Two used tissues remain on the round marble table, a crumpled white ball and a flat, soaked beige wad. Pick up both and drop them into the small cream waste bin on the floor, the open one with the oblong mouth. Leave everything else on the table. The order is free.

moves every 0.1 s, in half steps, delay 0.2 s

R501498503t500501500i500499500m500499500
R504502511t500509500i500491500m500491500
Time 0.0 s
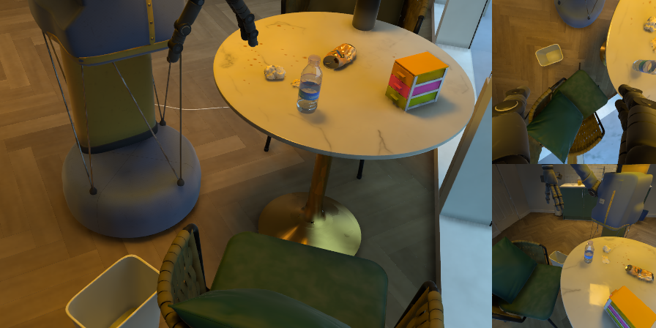C542 R490642504500600500585500552152t500408677i515590678m485590678e380541513

R510508525500498500500t500512500i500488500m500488500
R518518542500494500500t500511499i500489499m500489499
R524526556500494500500t500508499i500490499m500490499
R530534572500494500500t500507500i500489500m500489500
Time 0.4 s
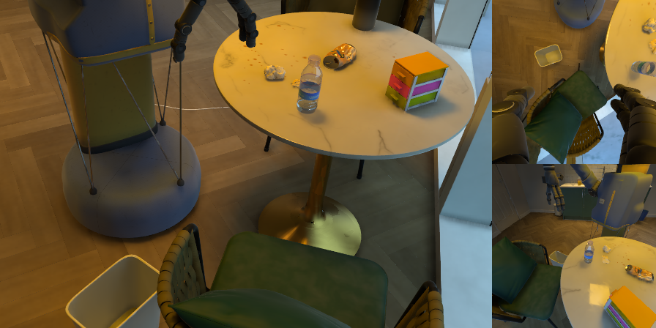C542 R492644506500600500585500553139t500418677i515580679m485580679e380541513

R535542583500494500500t500506500i500488500m500488500e544512497
R541546591500494500500t500506500i500488500m500488500
R541546595500492500500t500507500i500488500m500488500
R540548592501492498500t500508500i500488500m500488500
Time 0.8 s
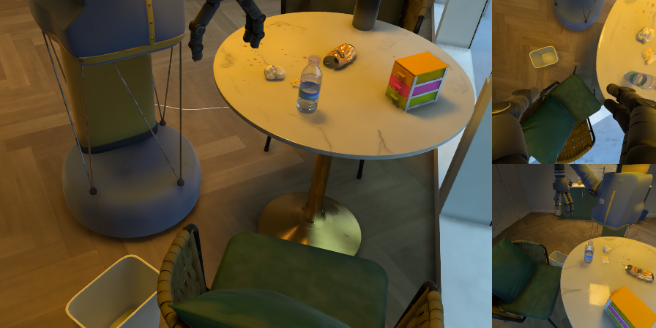C542 R498652521500600500582500557117t500427677i515566678m485566678e388543512

R538548591501492498500t500508500i500488500m500488500e559522502
R539548590501492498500t500509500i500495500m500495500e565520507
R538548591500492500500t500509500i500495500m500495500e569522509
R539548590503492499500t500510500e572526508
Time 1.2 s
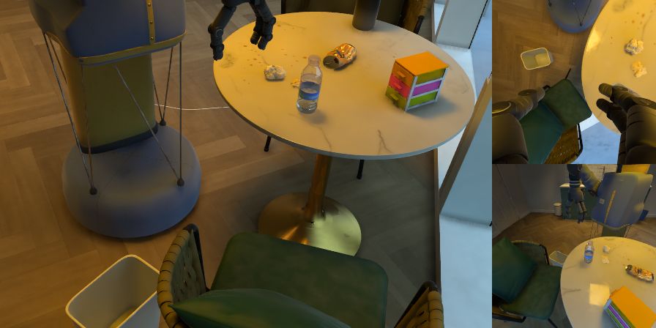C542 R506663540500600499579501561093t500436677i515552678m485552678e401547513

R539550590503492499500t500510500e573528510
R539550590501494498500t500506500i500493500m500493500e575528516
R538552591501494498500t500502500i500499500m500499500e577532519
R537552589501492498500t500507500i500495500m500495500e577532524
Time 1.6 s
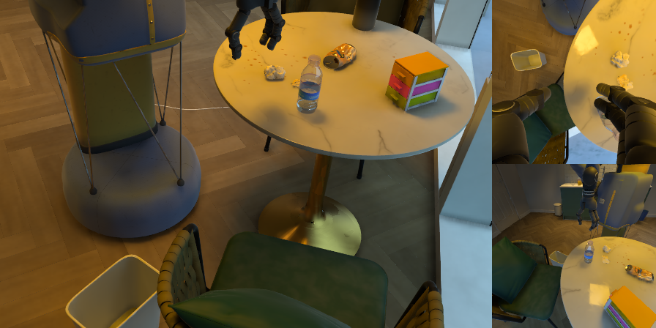C542 R515674559500600500575501566079t500448677i515549678m485549678e417551516

R537554589501492498500t500501500i500502500m500502500
R536554586501494498500
R534552581500494500500i500503500m500503500
R531548570500494500500e565530531
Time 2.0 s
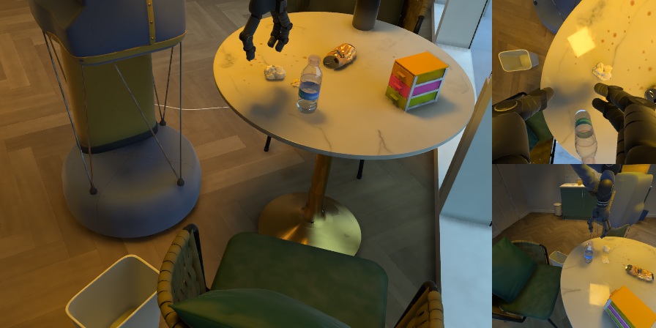C542 R523685578500600500572500569072t500452677i515546678m485546678e434557522

R524542556
R515534538501498498500
R510526525
R505514513
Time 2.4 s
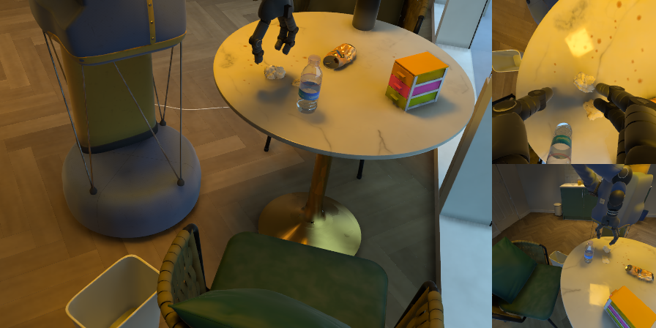C542 R529695591499600499570501571075t500450677i515548678m485548678e448563530

hold
hold
R499498502
hold
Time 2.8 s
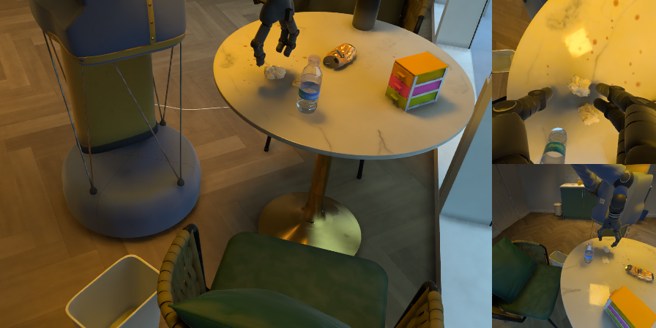C542 R530698593500600500570500572075t500450677i515548678m485548678e452566531

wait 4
R505506507
R513520511
R515536511
R511548510e527530504
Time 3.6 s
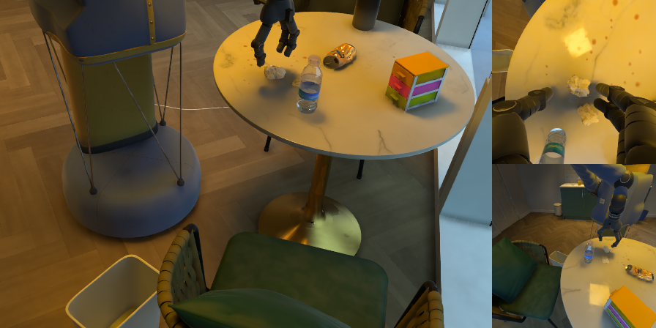C542 R530700594500600500570500572075t500450677i515548678m485548678e452566531

R505548507e522528500
R501542503e517526497
R499530502
R497520501
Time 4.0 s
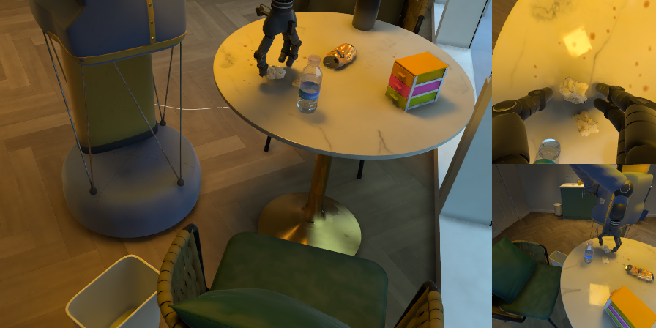C542 R533709595500600500570500572075t500450677i515548678m485548678e458572532

hold
R499500502
hold
Rt500508500i500492500m500492500
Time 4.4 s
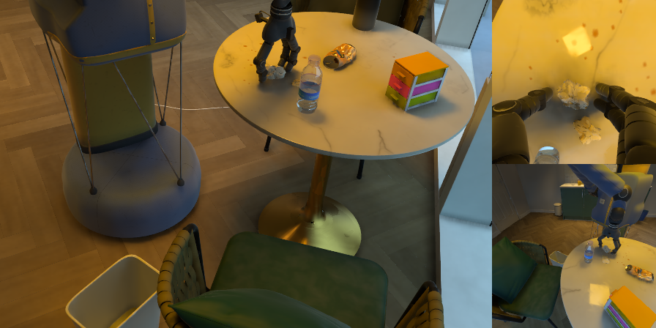C542 R533713595500600500570500572075t500450677i515548678m485548678e460575532

Rt500512500i500488500m500488500
Rt500512500i500488500m500488500
Rt500512500i500488500m500488500
Rt500512500i500488500m500488500
Rt500512500i500488500m500488500
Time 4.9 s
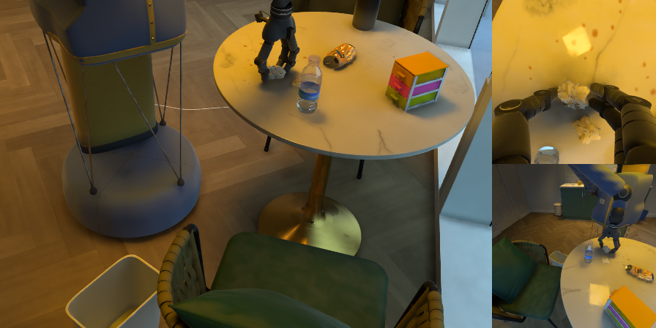C542 R533713595500600500570500572053t500462677i515537678m485537678e460575532

Rt500503499i500498499m500498499
Rt500506498i500495499m500496499
Rt500509497i500493498m500493498
hold
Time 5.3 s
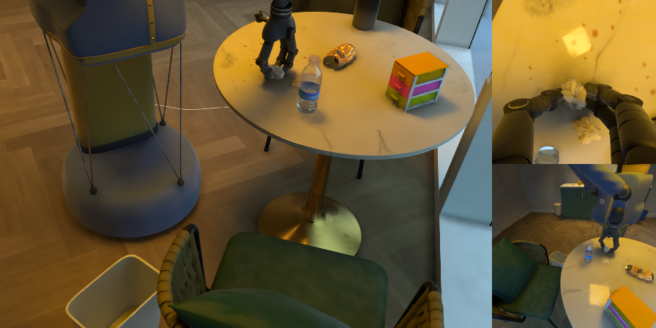C542 R533713595500600500570500572033t500472677i515528678m485527678e460575532

hold
Rt500504499i500496499
Rm500497500
Rt500503500
Rt500503500i500497500m500497500
R499494502i500497500
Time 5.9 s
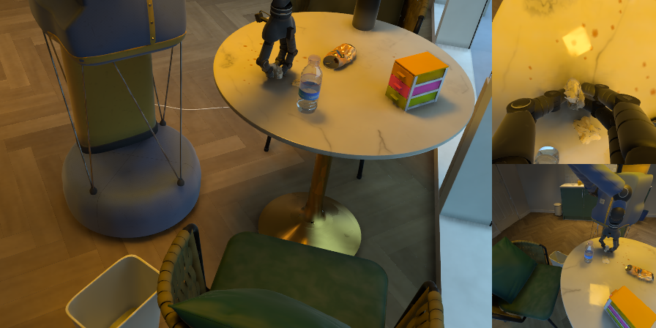C542 R533713595500600500570500572018t500480674i515521677m485521677e460575532

R499484502t500504499i500496499m500497499
R499470502i500496499m500497499
R497452501m500497499
R495438496m500497500e471462500
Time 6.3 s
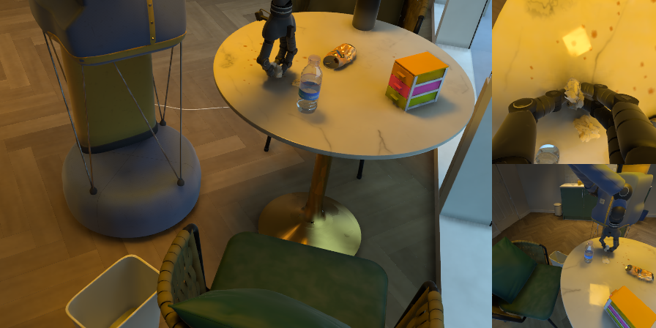C542 R533711596500600500570500572014t500482675i515519677m485519677e459574532

R487426489i500497500
R482430482t500503500
R478444481m500497499
R484464483t500504499i500497499
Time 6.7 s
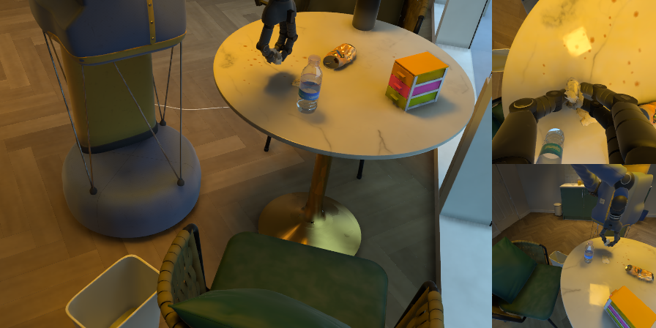C542 R531698594500600500570500572012t500483674i515518677m485517677e453567532

Rt500504499i500496499m500496499
R499496502
hold
Rt500504499i500496499
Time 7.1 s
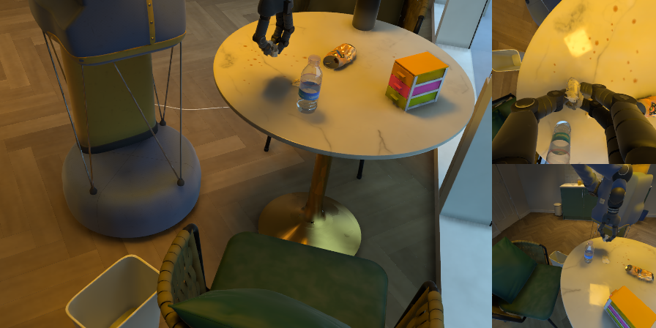C542 R528692591500600500570500572009t500485675i515517677m485516676e447562529

R499498502
R496498498m500497500
R482502487
R466504473t500504499e469498472
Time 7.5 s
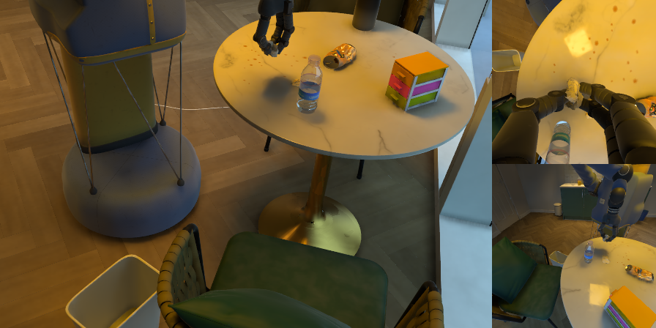C542 R528692591500600500570500572007t500486675i515515677m485515676e447562529

R447506457i500496499m500497499e453496460
R435506447e440496449
R426506438m500497499e429500439
R420506431t500504499i500496499e422500441
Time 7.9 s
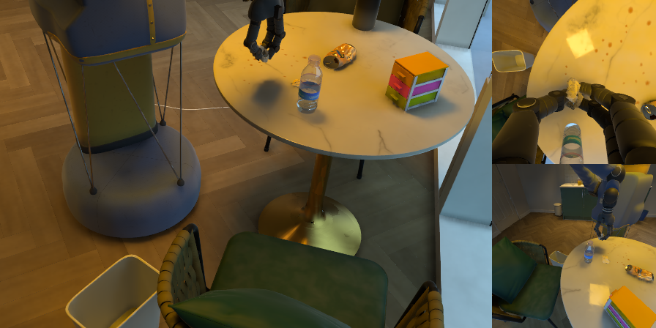C542 R520693584500600500570500572006t500486675i515515677m485514677e441561524

R416508429e415500442
R418510430i500496499m500496499e416502444
R420514431t500504498e417508447
R420520431i500495499e418512450
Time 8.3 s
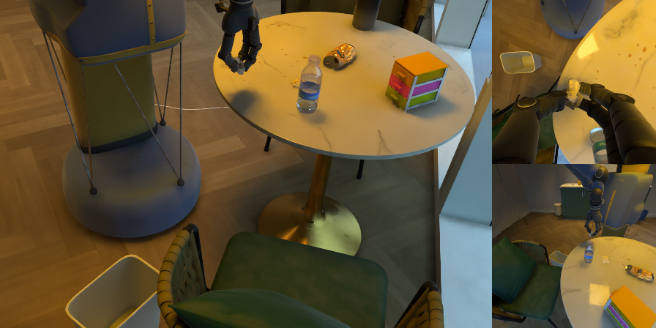C542 R503695569501600500570499572005t500487675i515515677m485514677e425561512

R424532432t500505498e424520450
R427544434e432528452
R435558440e447538453
R442570446e458548453
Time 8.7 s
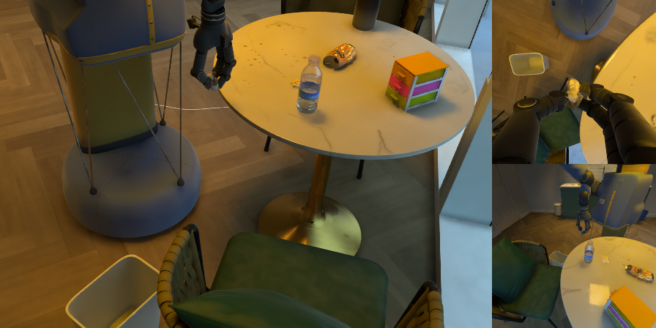C542 R486701554501600500570499572004t500487675i515514677m485513677e407563501

R451578450e468554456
R454584453m500496499e473560458
R457586455e475562459
R459586456e475566459
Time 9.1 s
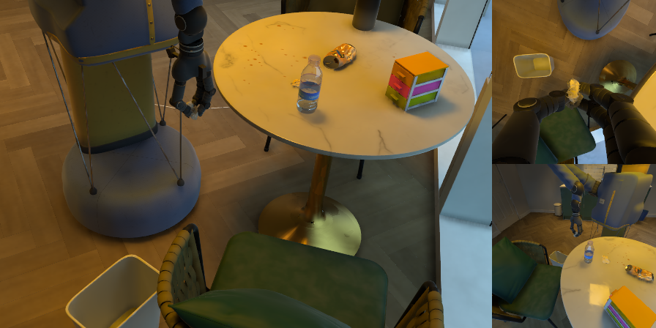C542 R474717542500600501570499572004t500487675i515514677m485513677e397573491

R459588456e474568461
R459588456e473568463
R459588456e470568466
R460588454e467570467
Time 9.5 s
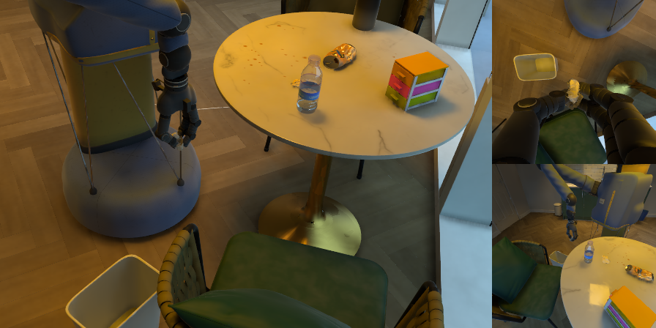C542 R466736532500600501570500572003t500487675i515514677m485513677e392586483

R458588453e465570470
R456588452e462566473
R458586453e448590469
R458584453e430606466
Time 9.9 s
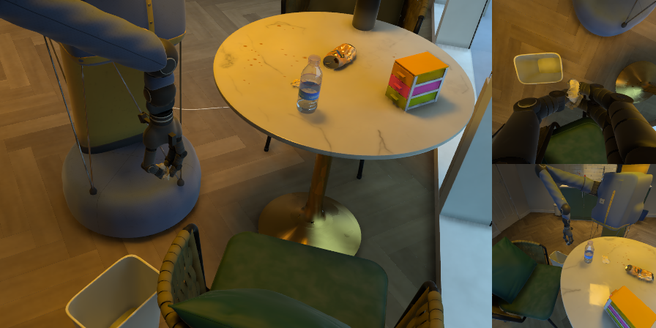C542 R457755521500600501570500572003t500487675i515514677m485513677e386601476

R456586452e421616471
R456586452e425610480
R456586452e435592487
R458586453498498499500e428600492
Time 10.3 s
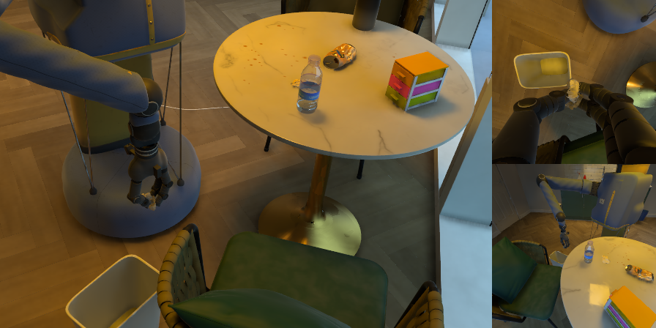C542 R448774511500600501570499572003t500487675i515514677m485513677e373621470

R458586453e431594496
R455586454
R458584453
R459588456e459572507
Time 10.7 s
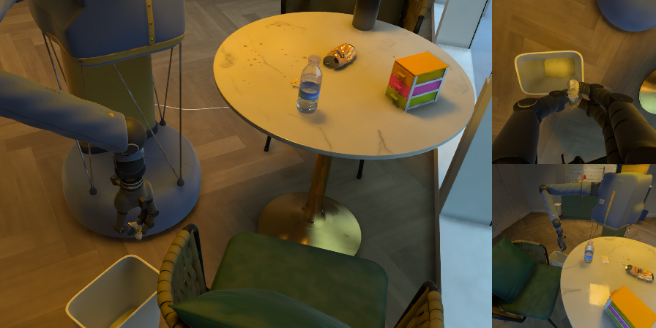C542 R439793500500600501569499572003t500487675i515513677m485513677e359641468

R463588458e451580510
R464586460
R464588463
R469588467
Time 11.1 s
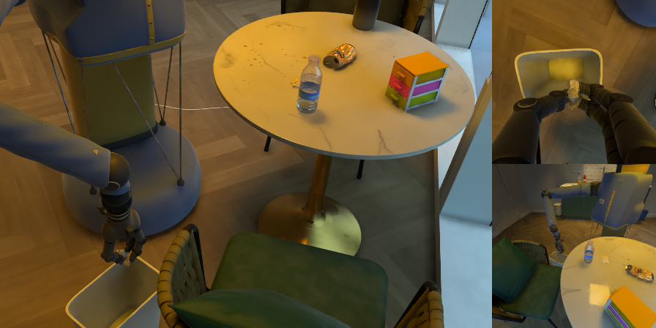C542 R430812491500600501569500572003t500487675i515513677m485513677e350655469

R478580476e485566513
R485566484e484566515
R491548491e489552513
R497532496e490542511
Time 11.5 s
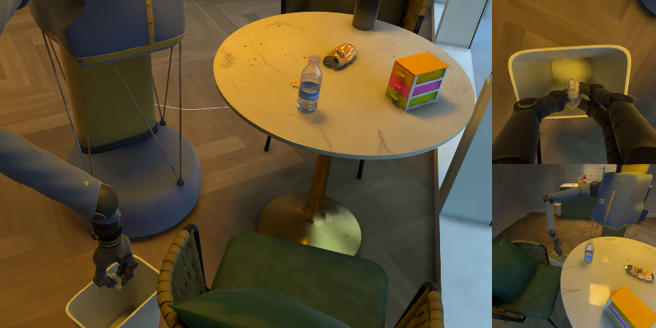C542 R425831484500600501569500572003t500487675i515513677m485513677e346668472

R502516501e494530508
Re496516505
R502496501
hold
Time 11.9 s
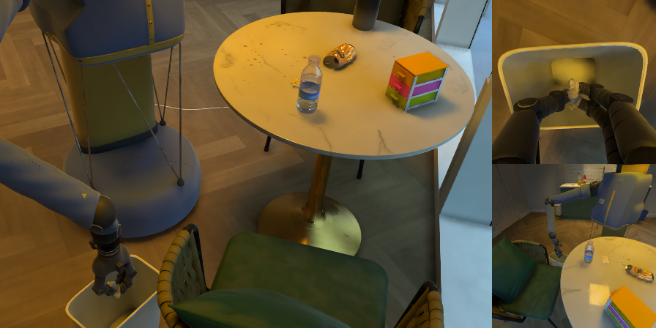C542 R424837483500600500569500572003t500487675i515513677m485513677e344677474

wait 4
R502496501
hold
hold
hold
Rt500503499i500498499m500498499
Rt500493501i500507500m500507500
Rt500481502i500517501m500518501
Rt500477501i500520501m500521501
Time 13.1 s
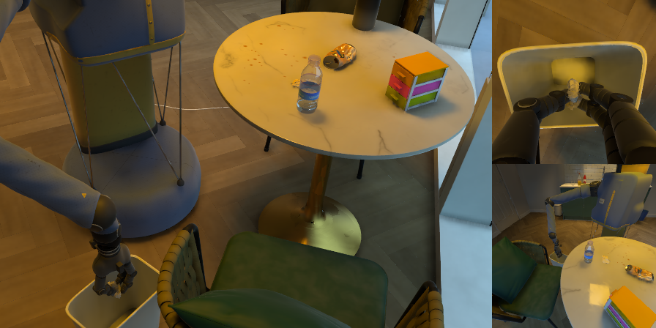C542 R424837483501600500569500572004t500487675i515514677m485513677e344677474

Ri500516501m500517501
Rm500509500
hold
hold
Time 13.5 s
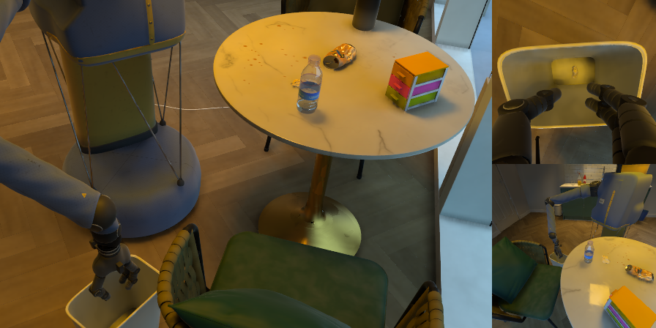C542 R424837483501600500569500572047t500464676i515534678m485534678e344677474

hold
hold
R501478503t500492500i500508499m500508500
R503456504t500489500i500511499m500511500
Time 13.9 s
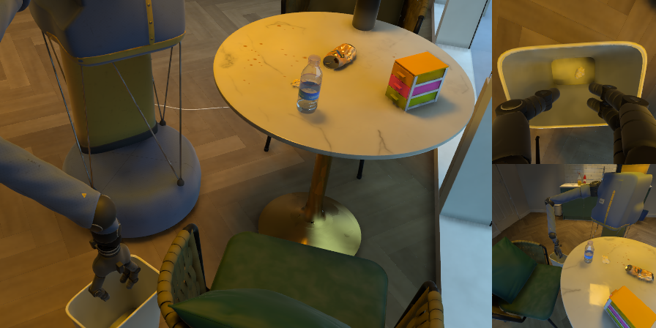C542 R424837483501600500569500572050t500463676i515536678m485536678e344677474

R509436504
R514424507i500505500e497460492
R519408511e500452491
R524394516e500446491
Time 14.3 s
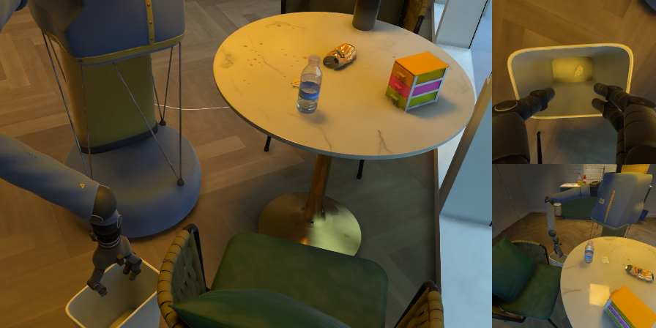C542 R425828484501600500569500572070t500453676i515545678m485545678e342673473

R528390520e504444491
R532392522e511446492
R533392523e517446493
R534392525e519448493
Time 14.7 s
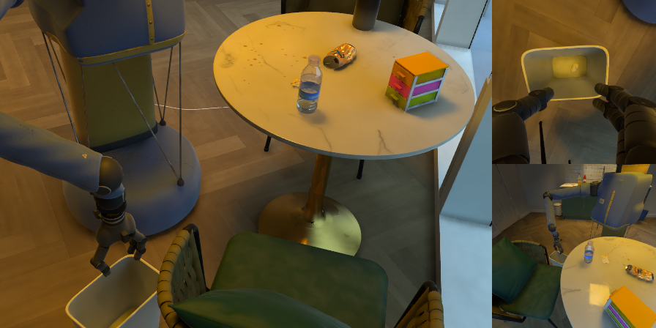C542 R430806487501600499569500572071t500452676i515546678m485546678e341661471

R535394528e520450494
R536394531e527444495
R538396532
R542396533
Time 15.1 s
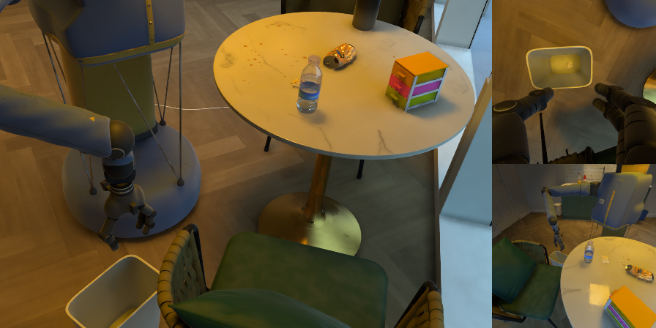C542 R437784493501600499569500572071t500452676i515546678m485546678e343649470

R540400537
R541398540e540442499
R542400542e544440501
R545402544e547442503
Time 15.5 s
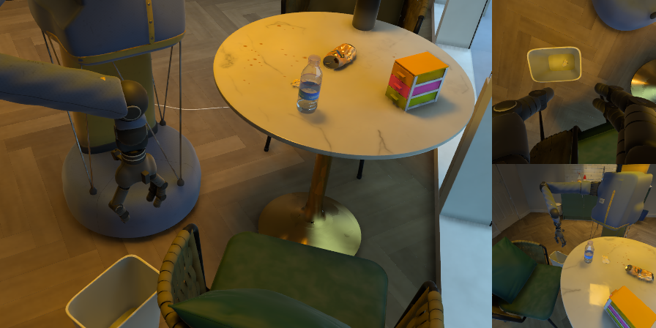C542 R445763500501600499569500572071t500452676i515546678m485546678e349638469

R545404546e545444504
R548406547e550444506
R547408549501502503500e550444506
R550408553e557444510
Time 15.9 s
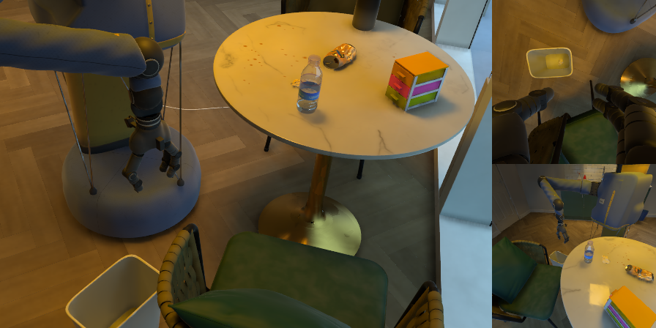C542 R454743509501600499569500572071t500452676i515546678m485546678e358624469

R553412556e558444512
R554416559
R553420561
R557422563e563444521
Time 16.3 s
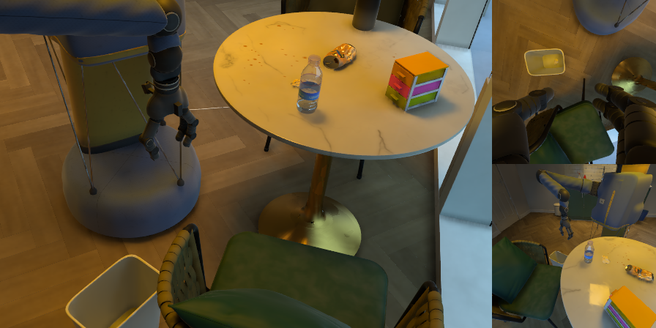C542 R464724520500600499570500572071t500452676i515546678m485546678e371612472

R561426567e569406537
R562432570e571378556
R563436572e570402553
R565442573e569444542
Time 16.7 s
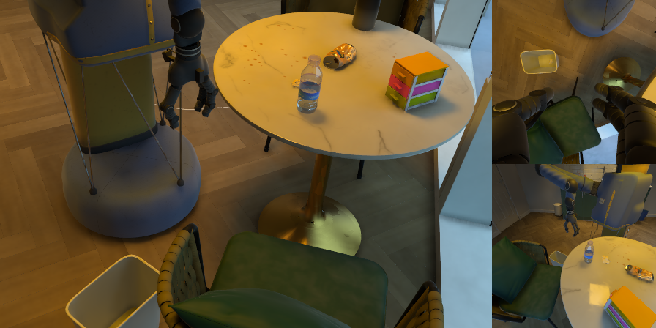C542 R476708533500600499570501572071t500452676i515546678m485546678e386596478

R569448573e572442550
R574454573e574432562
R576462577e578448559
R578470577e580476550
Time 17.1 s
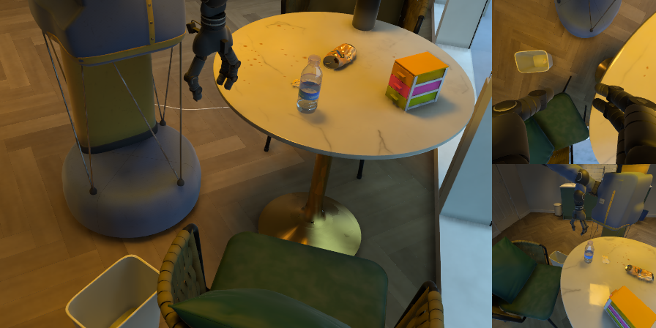C542 R490697548499600499570501572071t500452676i515546678m485546678e403578490

R584480575e585494545
R585486572e586498548
R589492569501500498500e588506549
R590500567e587510550
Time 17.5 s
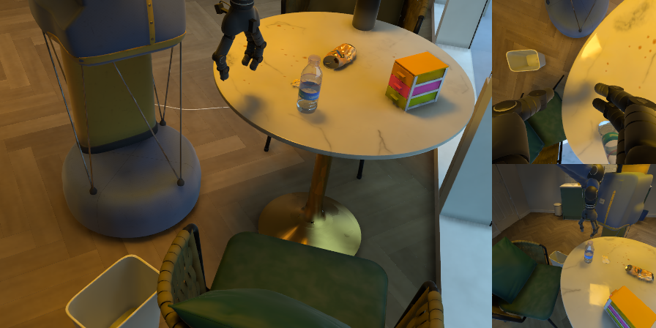C542 R507692564499600500570501572071t500452676i515546678m485546678e421570503

R592510562e588516553
R597516557e587522555
R599522547e584528556
R599528539e580532556
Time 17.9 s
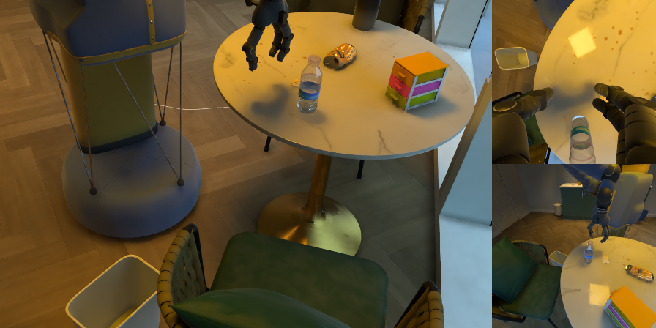C542 R526692577499600500570501572071t500452676i515546678m485546678e440571515

R594536530e573536551
R584540520
R564542511
R543542503e536550508
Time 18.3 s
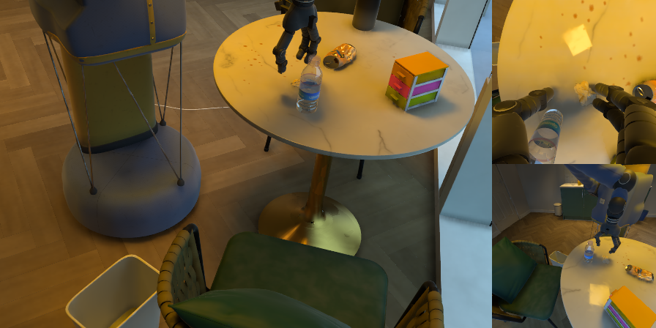C542 R547699585498600500570501572071t500452676i515546678m485546678e458577528

R522534500e520544494
R509524500
R500512500
hold
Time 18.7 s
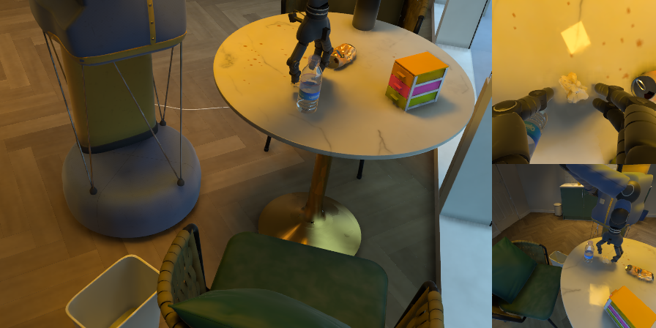C542 R555707586499600500570500572071t500452676i515546678m485546678e467586532

hold
hold
R499498502
hold
R497498501
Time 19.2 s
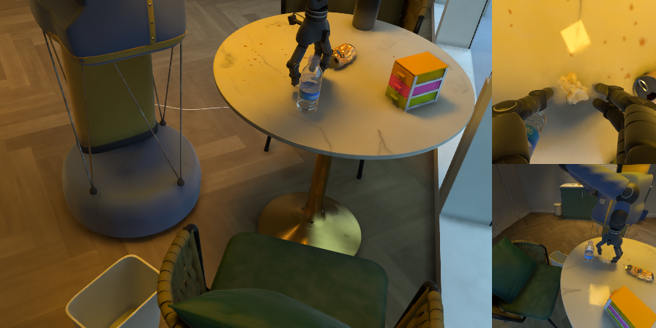C542 R555709586500600500570500572071t500452676i515546678m485546678e467587531

R497498501
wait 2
R499500502
R497506501
R497508501
R497508501
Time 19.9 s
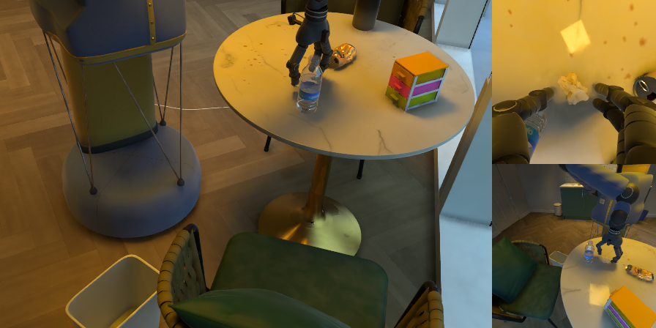C542 R555709586500600500570500572071t500452676i515546678m485546678e467587531

R497508501
R497510501
R497510501
R499510502
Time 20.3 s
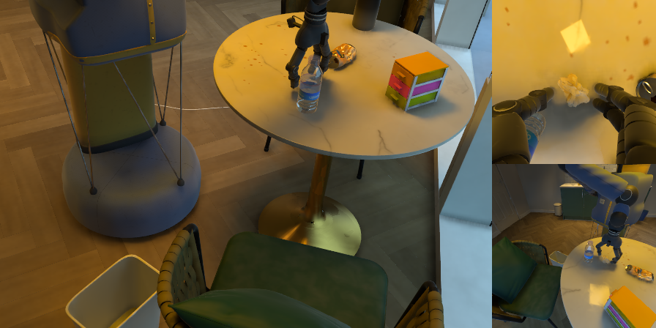C542 R555711586500600500570500572071t500452676i515546678m485546678e467589531

R500508500
R500508500
R499508502
R497498501
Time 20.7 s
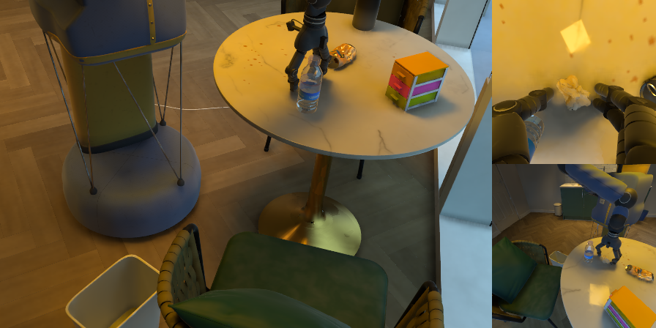C542 R555714586500600500570500572071t500452676i515546678m485546678e468590530

hold
hold
hold
hold
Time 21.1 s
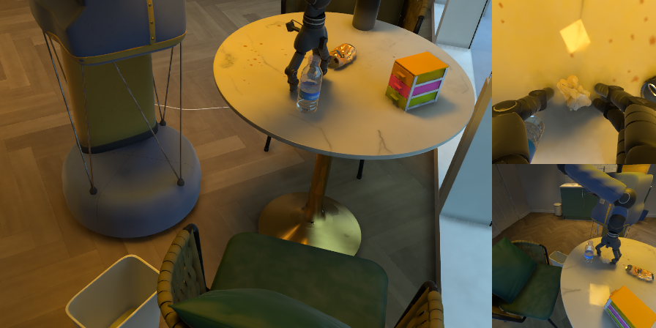C542 R555714586500600500570500572072t500452676i515546678m485547678e468591530

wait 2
Rt500504500i500496500m500496500
Rt500505500i500495500m500495500
Rt500505500i500495500
Rt500505500i500495500m500495500
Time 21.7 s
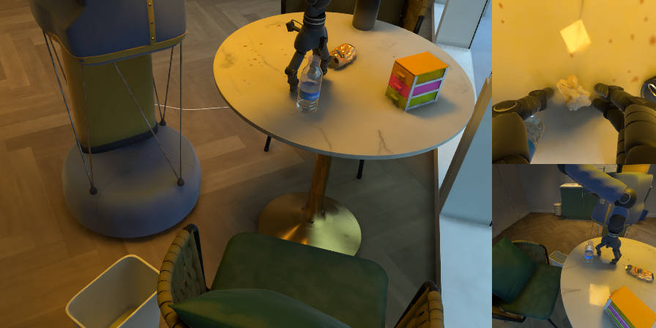C542 R555714586500600500570500572071t500453676i515546678m485546678e468591530

Rt500505500i500495500m500495500
Rt500505500i500495500m500495500
Rt500505500i500495500m500495500
Rt500505500i500495500m500495500
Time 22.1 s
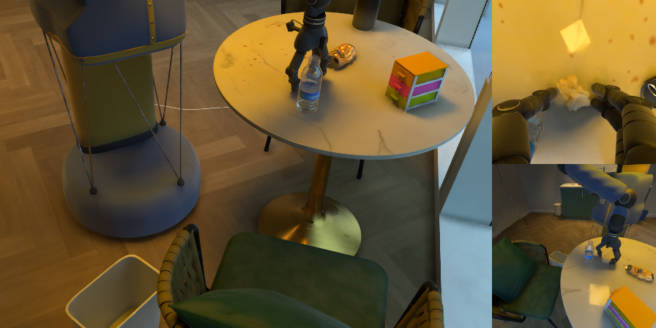C542 R555714586500600500570500572059t500459676i515540678m485541678e468591530

Rt500505500i500495500m500495500
Rt500505500i500495500m500495500
Rt500505500i500495500m500495500
Rt500505500i500495500m500495500
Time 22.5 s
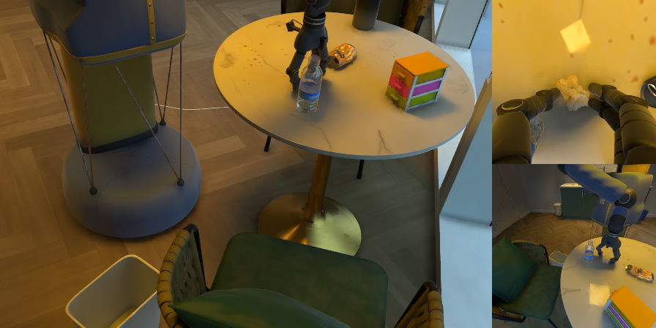C542 R555714586500600500570500572048t500465676i515534678m485537678e468591530

Rt500505500i500495500m500495500
Rt500504500i500495500m500495500
Rt500504500i500495500m500495500
Rt500504500i500495500m500495500
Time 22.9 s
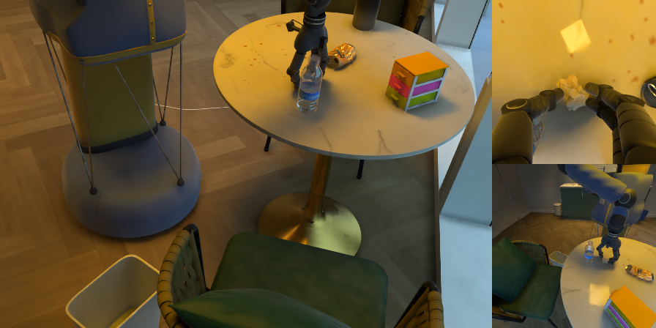C542 R555714586500600500570500572036t500471676i515528678m485532678e468591530

Rt500504500i500495500m500495500
Rt500504500i500495500m500495500
Rt500504500i500495500m500495500
Rt500504500i500495500m500495500
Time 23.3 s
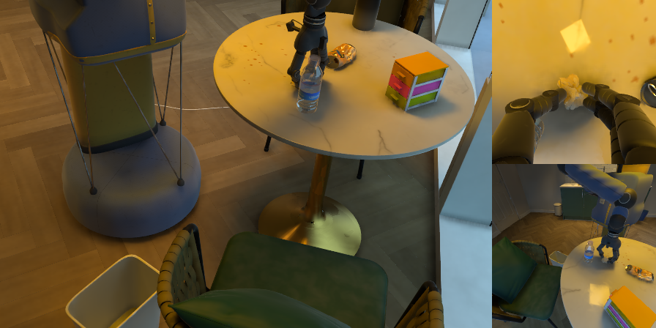C542 R555714586500600500570500572026t500476676i515522678m485527678e468591530

Rt500504500i500495500m500495500
Rt500505500i500495500m500495500
Rt500505500i500495500m500495500
Rt500505500i500495500m500495500
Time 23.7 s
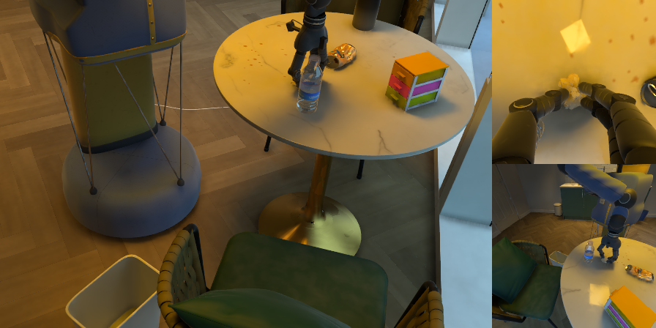C542 R555714586500600500570500572017t500480676i515517678m485523678e468591530

Rt500505500i500495500m500494500
Rt500505500i500494500m500494500
Rt500506500i500494500m500494500
Rt500506499i500494499m500494499
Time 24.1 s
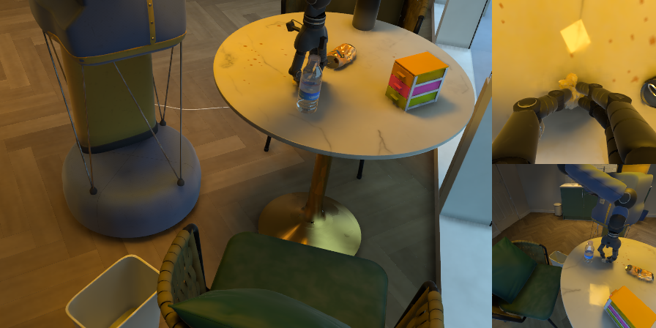C542 R555714586500600500570500572007t500485677i515512678m485518678e468591530

Rt500506499i500493499m500493499
Rt500507499m500494499
Rt500502499m500494499
Ri500497499m500494500
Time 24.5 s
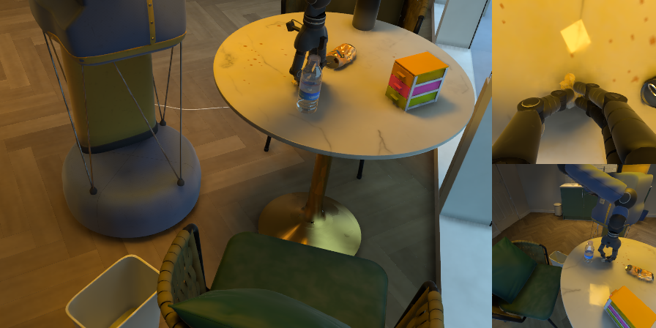C542 R555713586500600500570500572000t500489677i515507679m485512678e468590530

Rm500494500
Rm500494500
Rt500505498i500495498m500497498
Rt500508497i500493497m500496497
Rt500511496i500491496m500494496
hold
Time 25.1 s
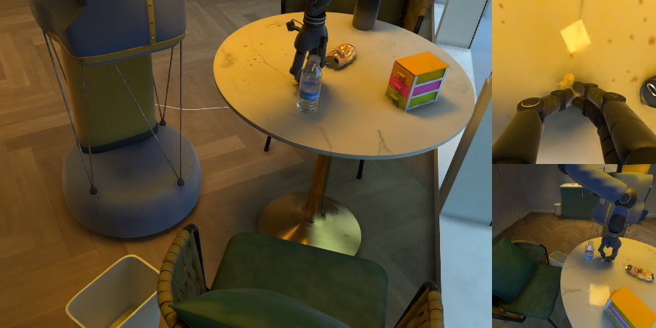C542 R555713586500600500570500572000t500488677i515506679m485507679e468590530

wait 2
R499492502
R499480502
R499464502
R499448502
R499434502
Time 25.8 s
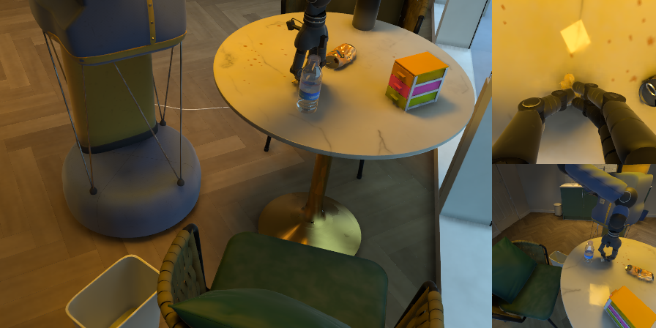C542 R555712586500600500570500572000t500490677i515506679m485506678e468590530

R499426502e482456509
R499432502
R499448502
R498472499500500500500
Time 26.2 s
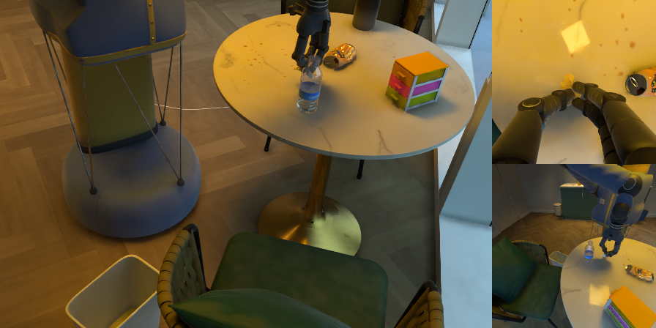C542 R555699586500600500570500572000t500490677i515506679m485506678e464582532

hold
R499496502
hold
hold
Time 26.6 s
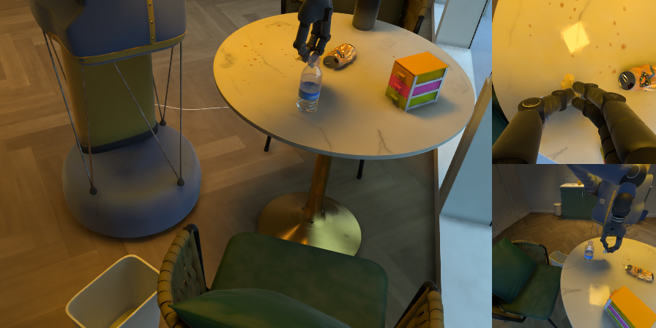C542 R555693586500600500570500572000t500490677i515506679m485506678e463578532

hold
R477502491
R455504483
R434504471
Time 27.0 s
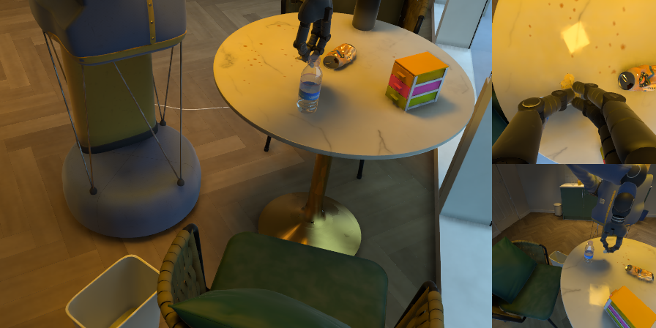C542 R555692586500600500570500572000t500490677i515506679m485506678e463578533

R421504462e442494441
R410504452
R404504445
R404504441
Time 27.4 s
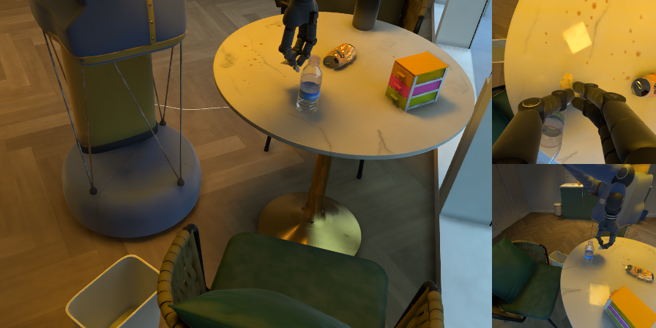C542 R543694580501600500570500572000t500490677i515506679m485506678e454577523

R407504435e415496437
R410502433
R411502431
R412506429e411504446
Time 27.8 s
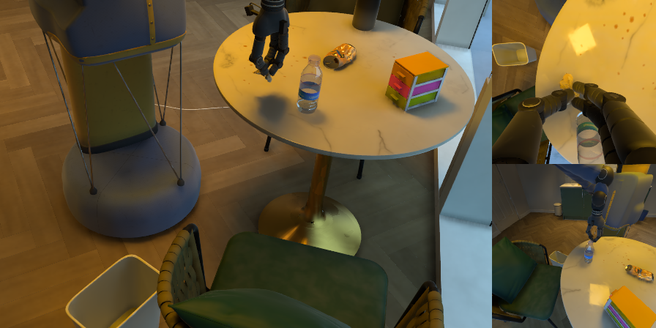C542 R523695567501600500570499572000t500490677i515506679m485506678e436577508

R414510430e411506451
R417518432e412512453
R418532434e415522455
R423544439e423530457
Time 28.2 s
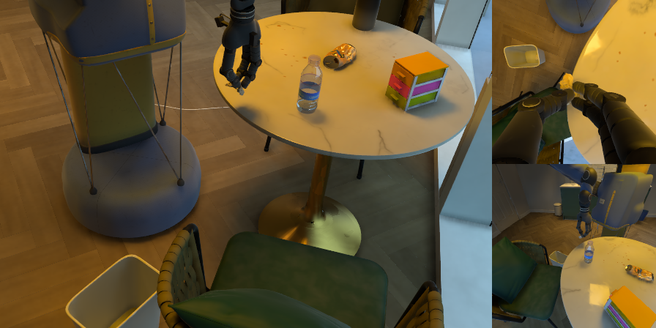C542 R504696552501600500570499572000t500490677i515506679m485506678e416577496

R425556444e431540458
R431566449e439546460
R435574455e445552462
R437580456e448556464
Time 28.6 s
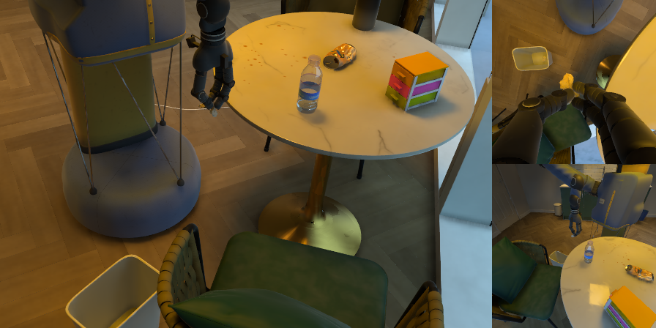C542 R487706538501600500570499572000t500490677i515506679m485506678e398583486

R440584458e451558468
R443584457
R444586460
R446586461
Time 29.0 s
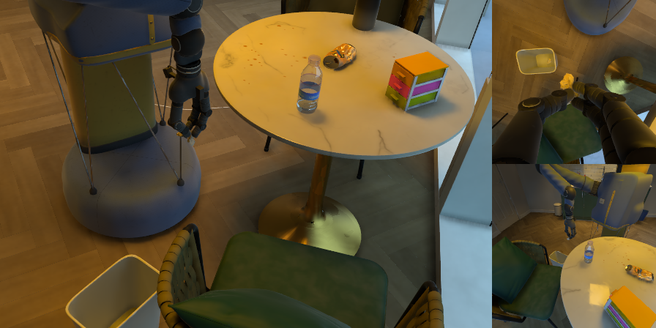C542 R474723528500600500570499572000t500490677i515506679m485506678e387594479

R447588459e455562478
R448590460
R450588461
R451588459
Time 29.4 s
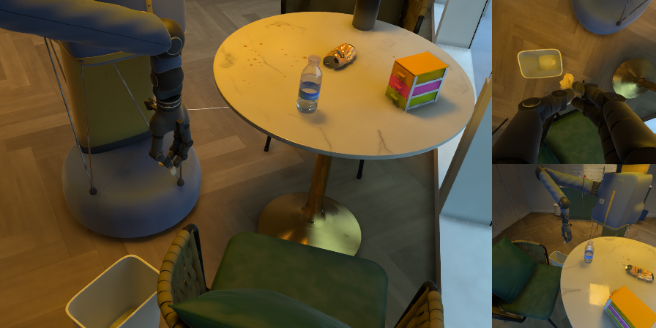C542 R462742519500600501570500572000t500490677i515506679m485506678e377607473

R451590459e455562487
R451592459
R453590460
R453590460e461562494
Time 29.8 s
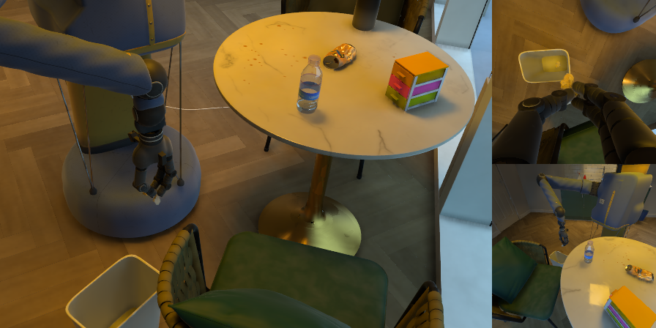C542 R452762510500600501570499572000t500490677i515506679m485506678e368621470

R453590460
R455592459
R455594461e465562499
R458592462498498499500
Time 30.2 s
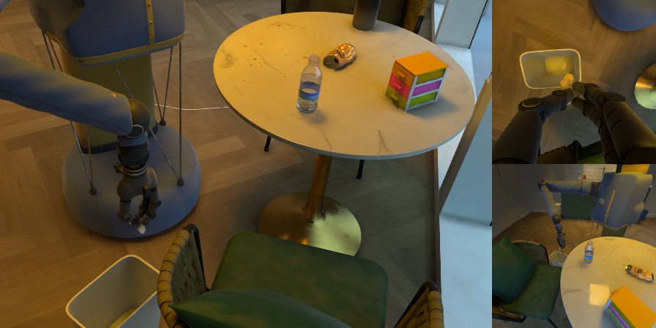C542 R442782500500600500570500572000t500490677i515506679m485506678e359633469

R458592462
R460596463e479560503
R464598465
R468596469
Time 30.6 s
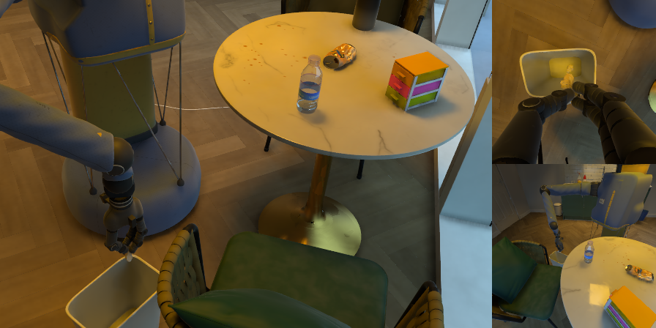C542 R433802492500600500569500572000t500490677i515506679m485506678e353646469

R471592473
R479582479e481574511
R486568487e470584517
R494548495e465578519
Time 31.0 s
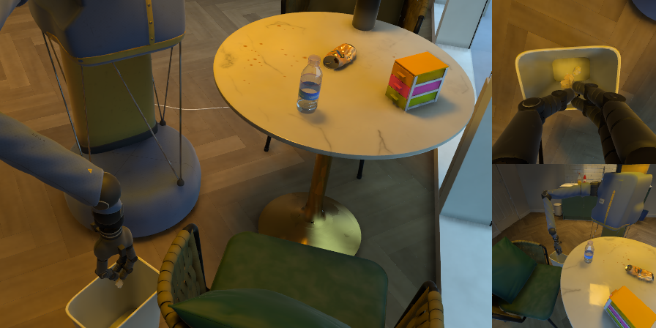C542 R426823485500600501569500572000t500490677i515506679m485506678e351659470

R496532498e474562517
R500516500e484536510
Re496516505
hold
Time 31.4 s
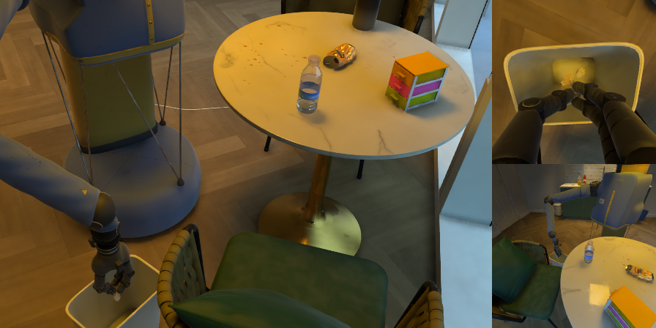C542 R424835483500600500569500572000t500490677i515506679m485506678e345674473

hold
hold
hold
hold
R502496501
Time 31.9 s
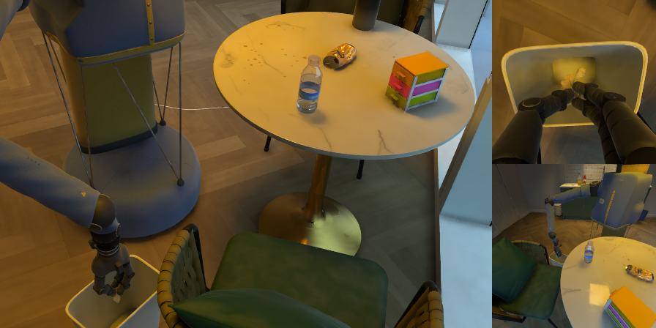C542 R424836482501600500569500572000t500490677i515506679m485506678e345675473

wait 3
Rt500506496i500494497m500498498
Rt500493499i500508499m500510500
Rt500479500i500523500m500524501
Rt500474501i500523500m500526501
Rt500480500i500523500m500520500
hold
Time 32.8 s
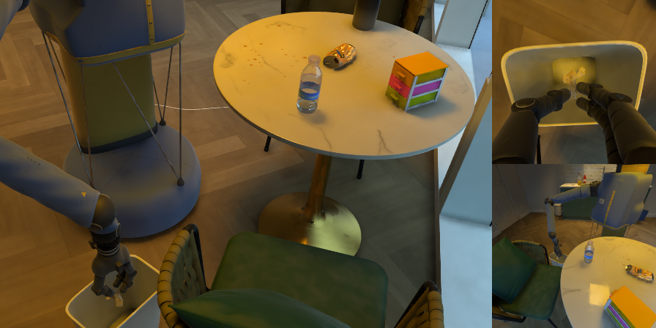C542 R424836482501600500569500572019t500477677i515518679m485520678e345675473

hold
Rm500502500
R500486500t500493500i500508500m500508500
R500468500t500488500i500512500m500513500
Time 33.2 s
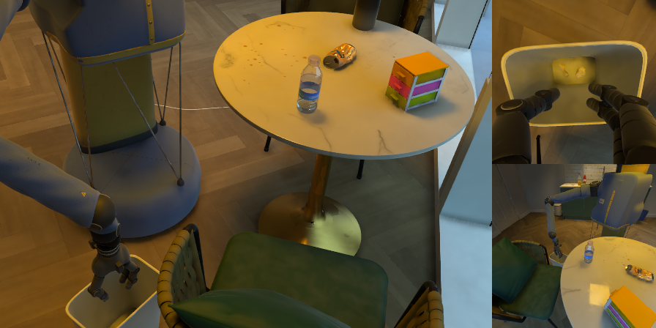C542 R424836482501600500569500572049t500463676i515535678m485535678e345675473

R500446500t500489500i500511500
R502428501
R502410501e478450494
R502398501e478442494
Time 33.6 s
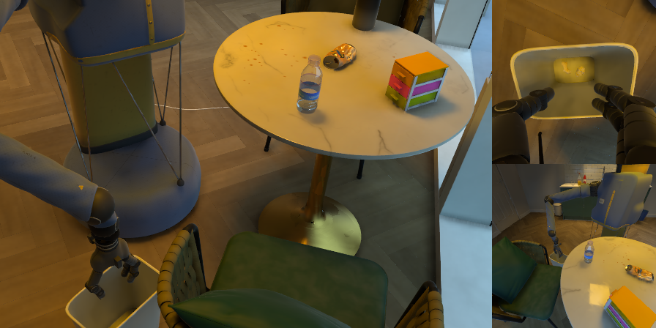C542 R424828482501600500569500572071t500452676i515546678m485546678e342672473

R502396501e480438495
R502410501
R502428501
R502446501
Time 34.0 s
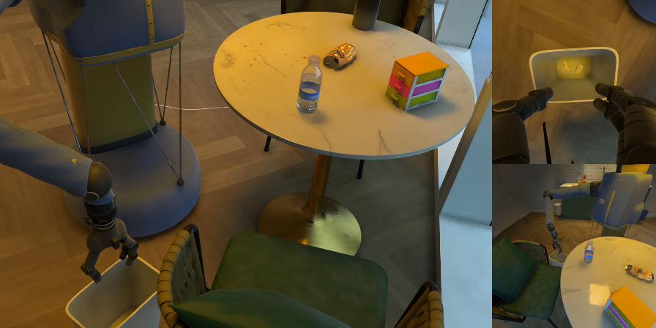C542 R424808483501600499569500572074t500451676i515548678m485547678e337659472

R500466500
R501484503
hold
hold
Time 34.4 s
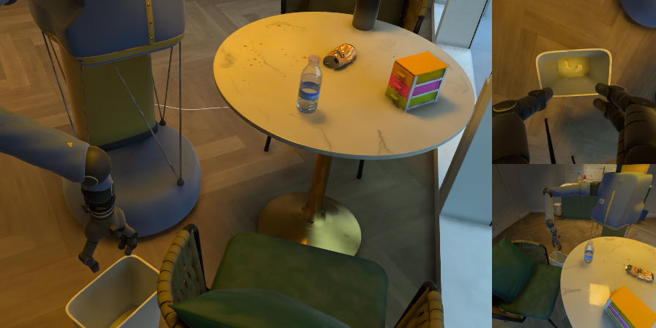C542 R424799482501600500569500572074t500451676i515548678m485547678e334653472

hold
hold
hold
hold
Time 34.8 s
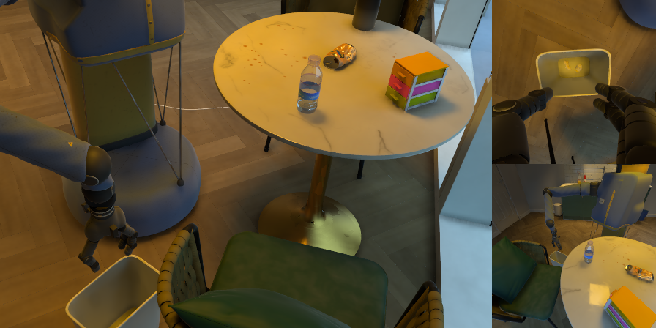C542 R424799483501600500569500572074t500451676i515548678m485547678e334653472

hold
hold
hold
hold
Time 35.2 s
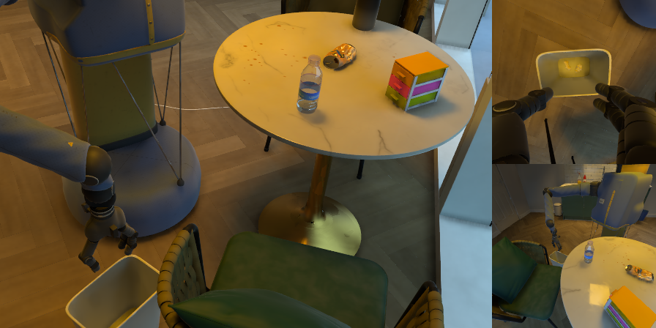C542 R424799483500600500569500572074t500451676i515548678m485547678e334653472

hold
hold
hold
hold
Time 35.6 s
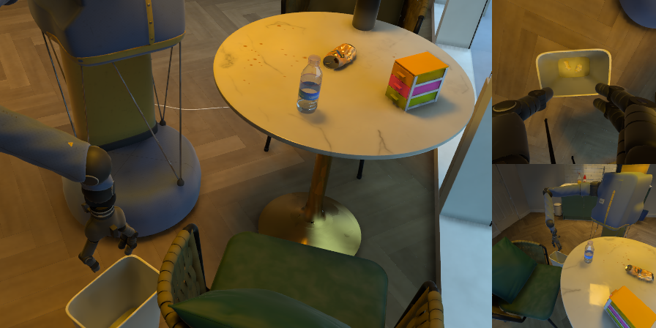C542 R424799483500600500569500572074t500451676i515548678m485547678e334653472

done
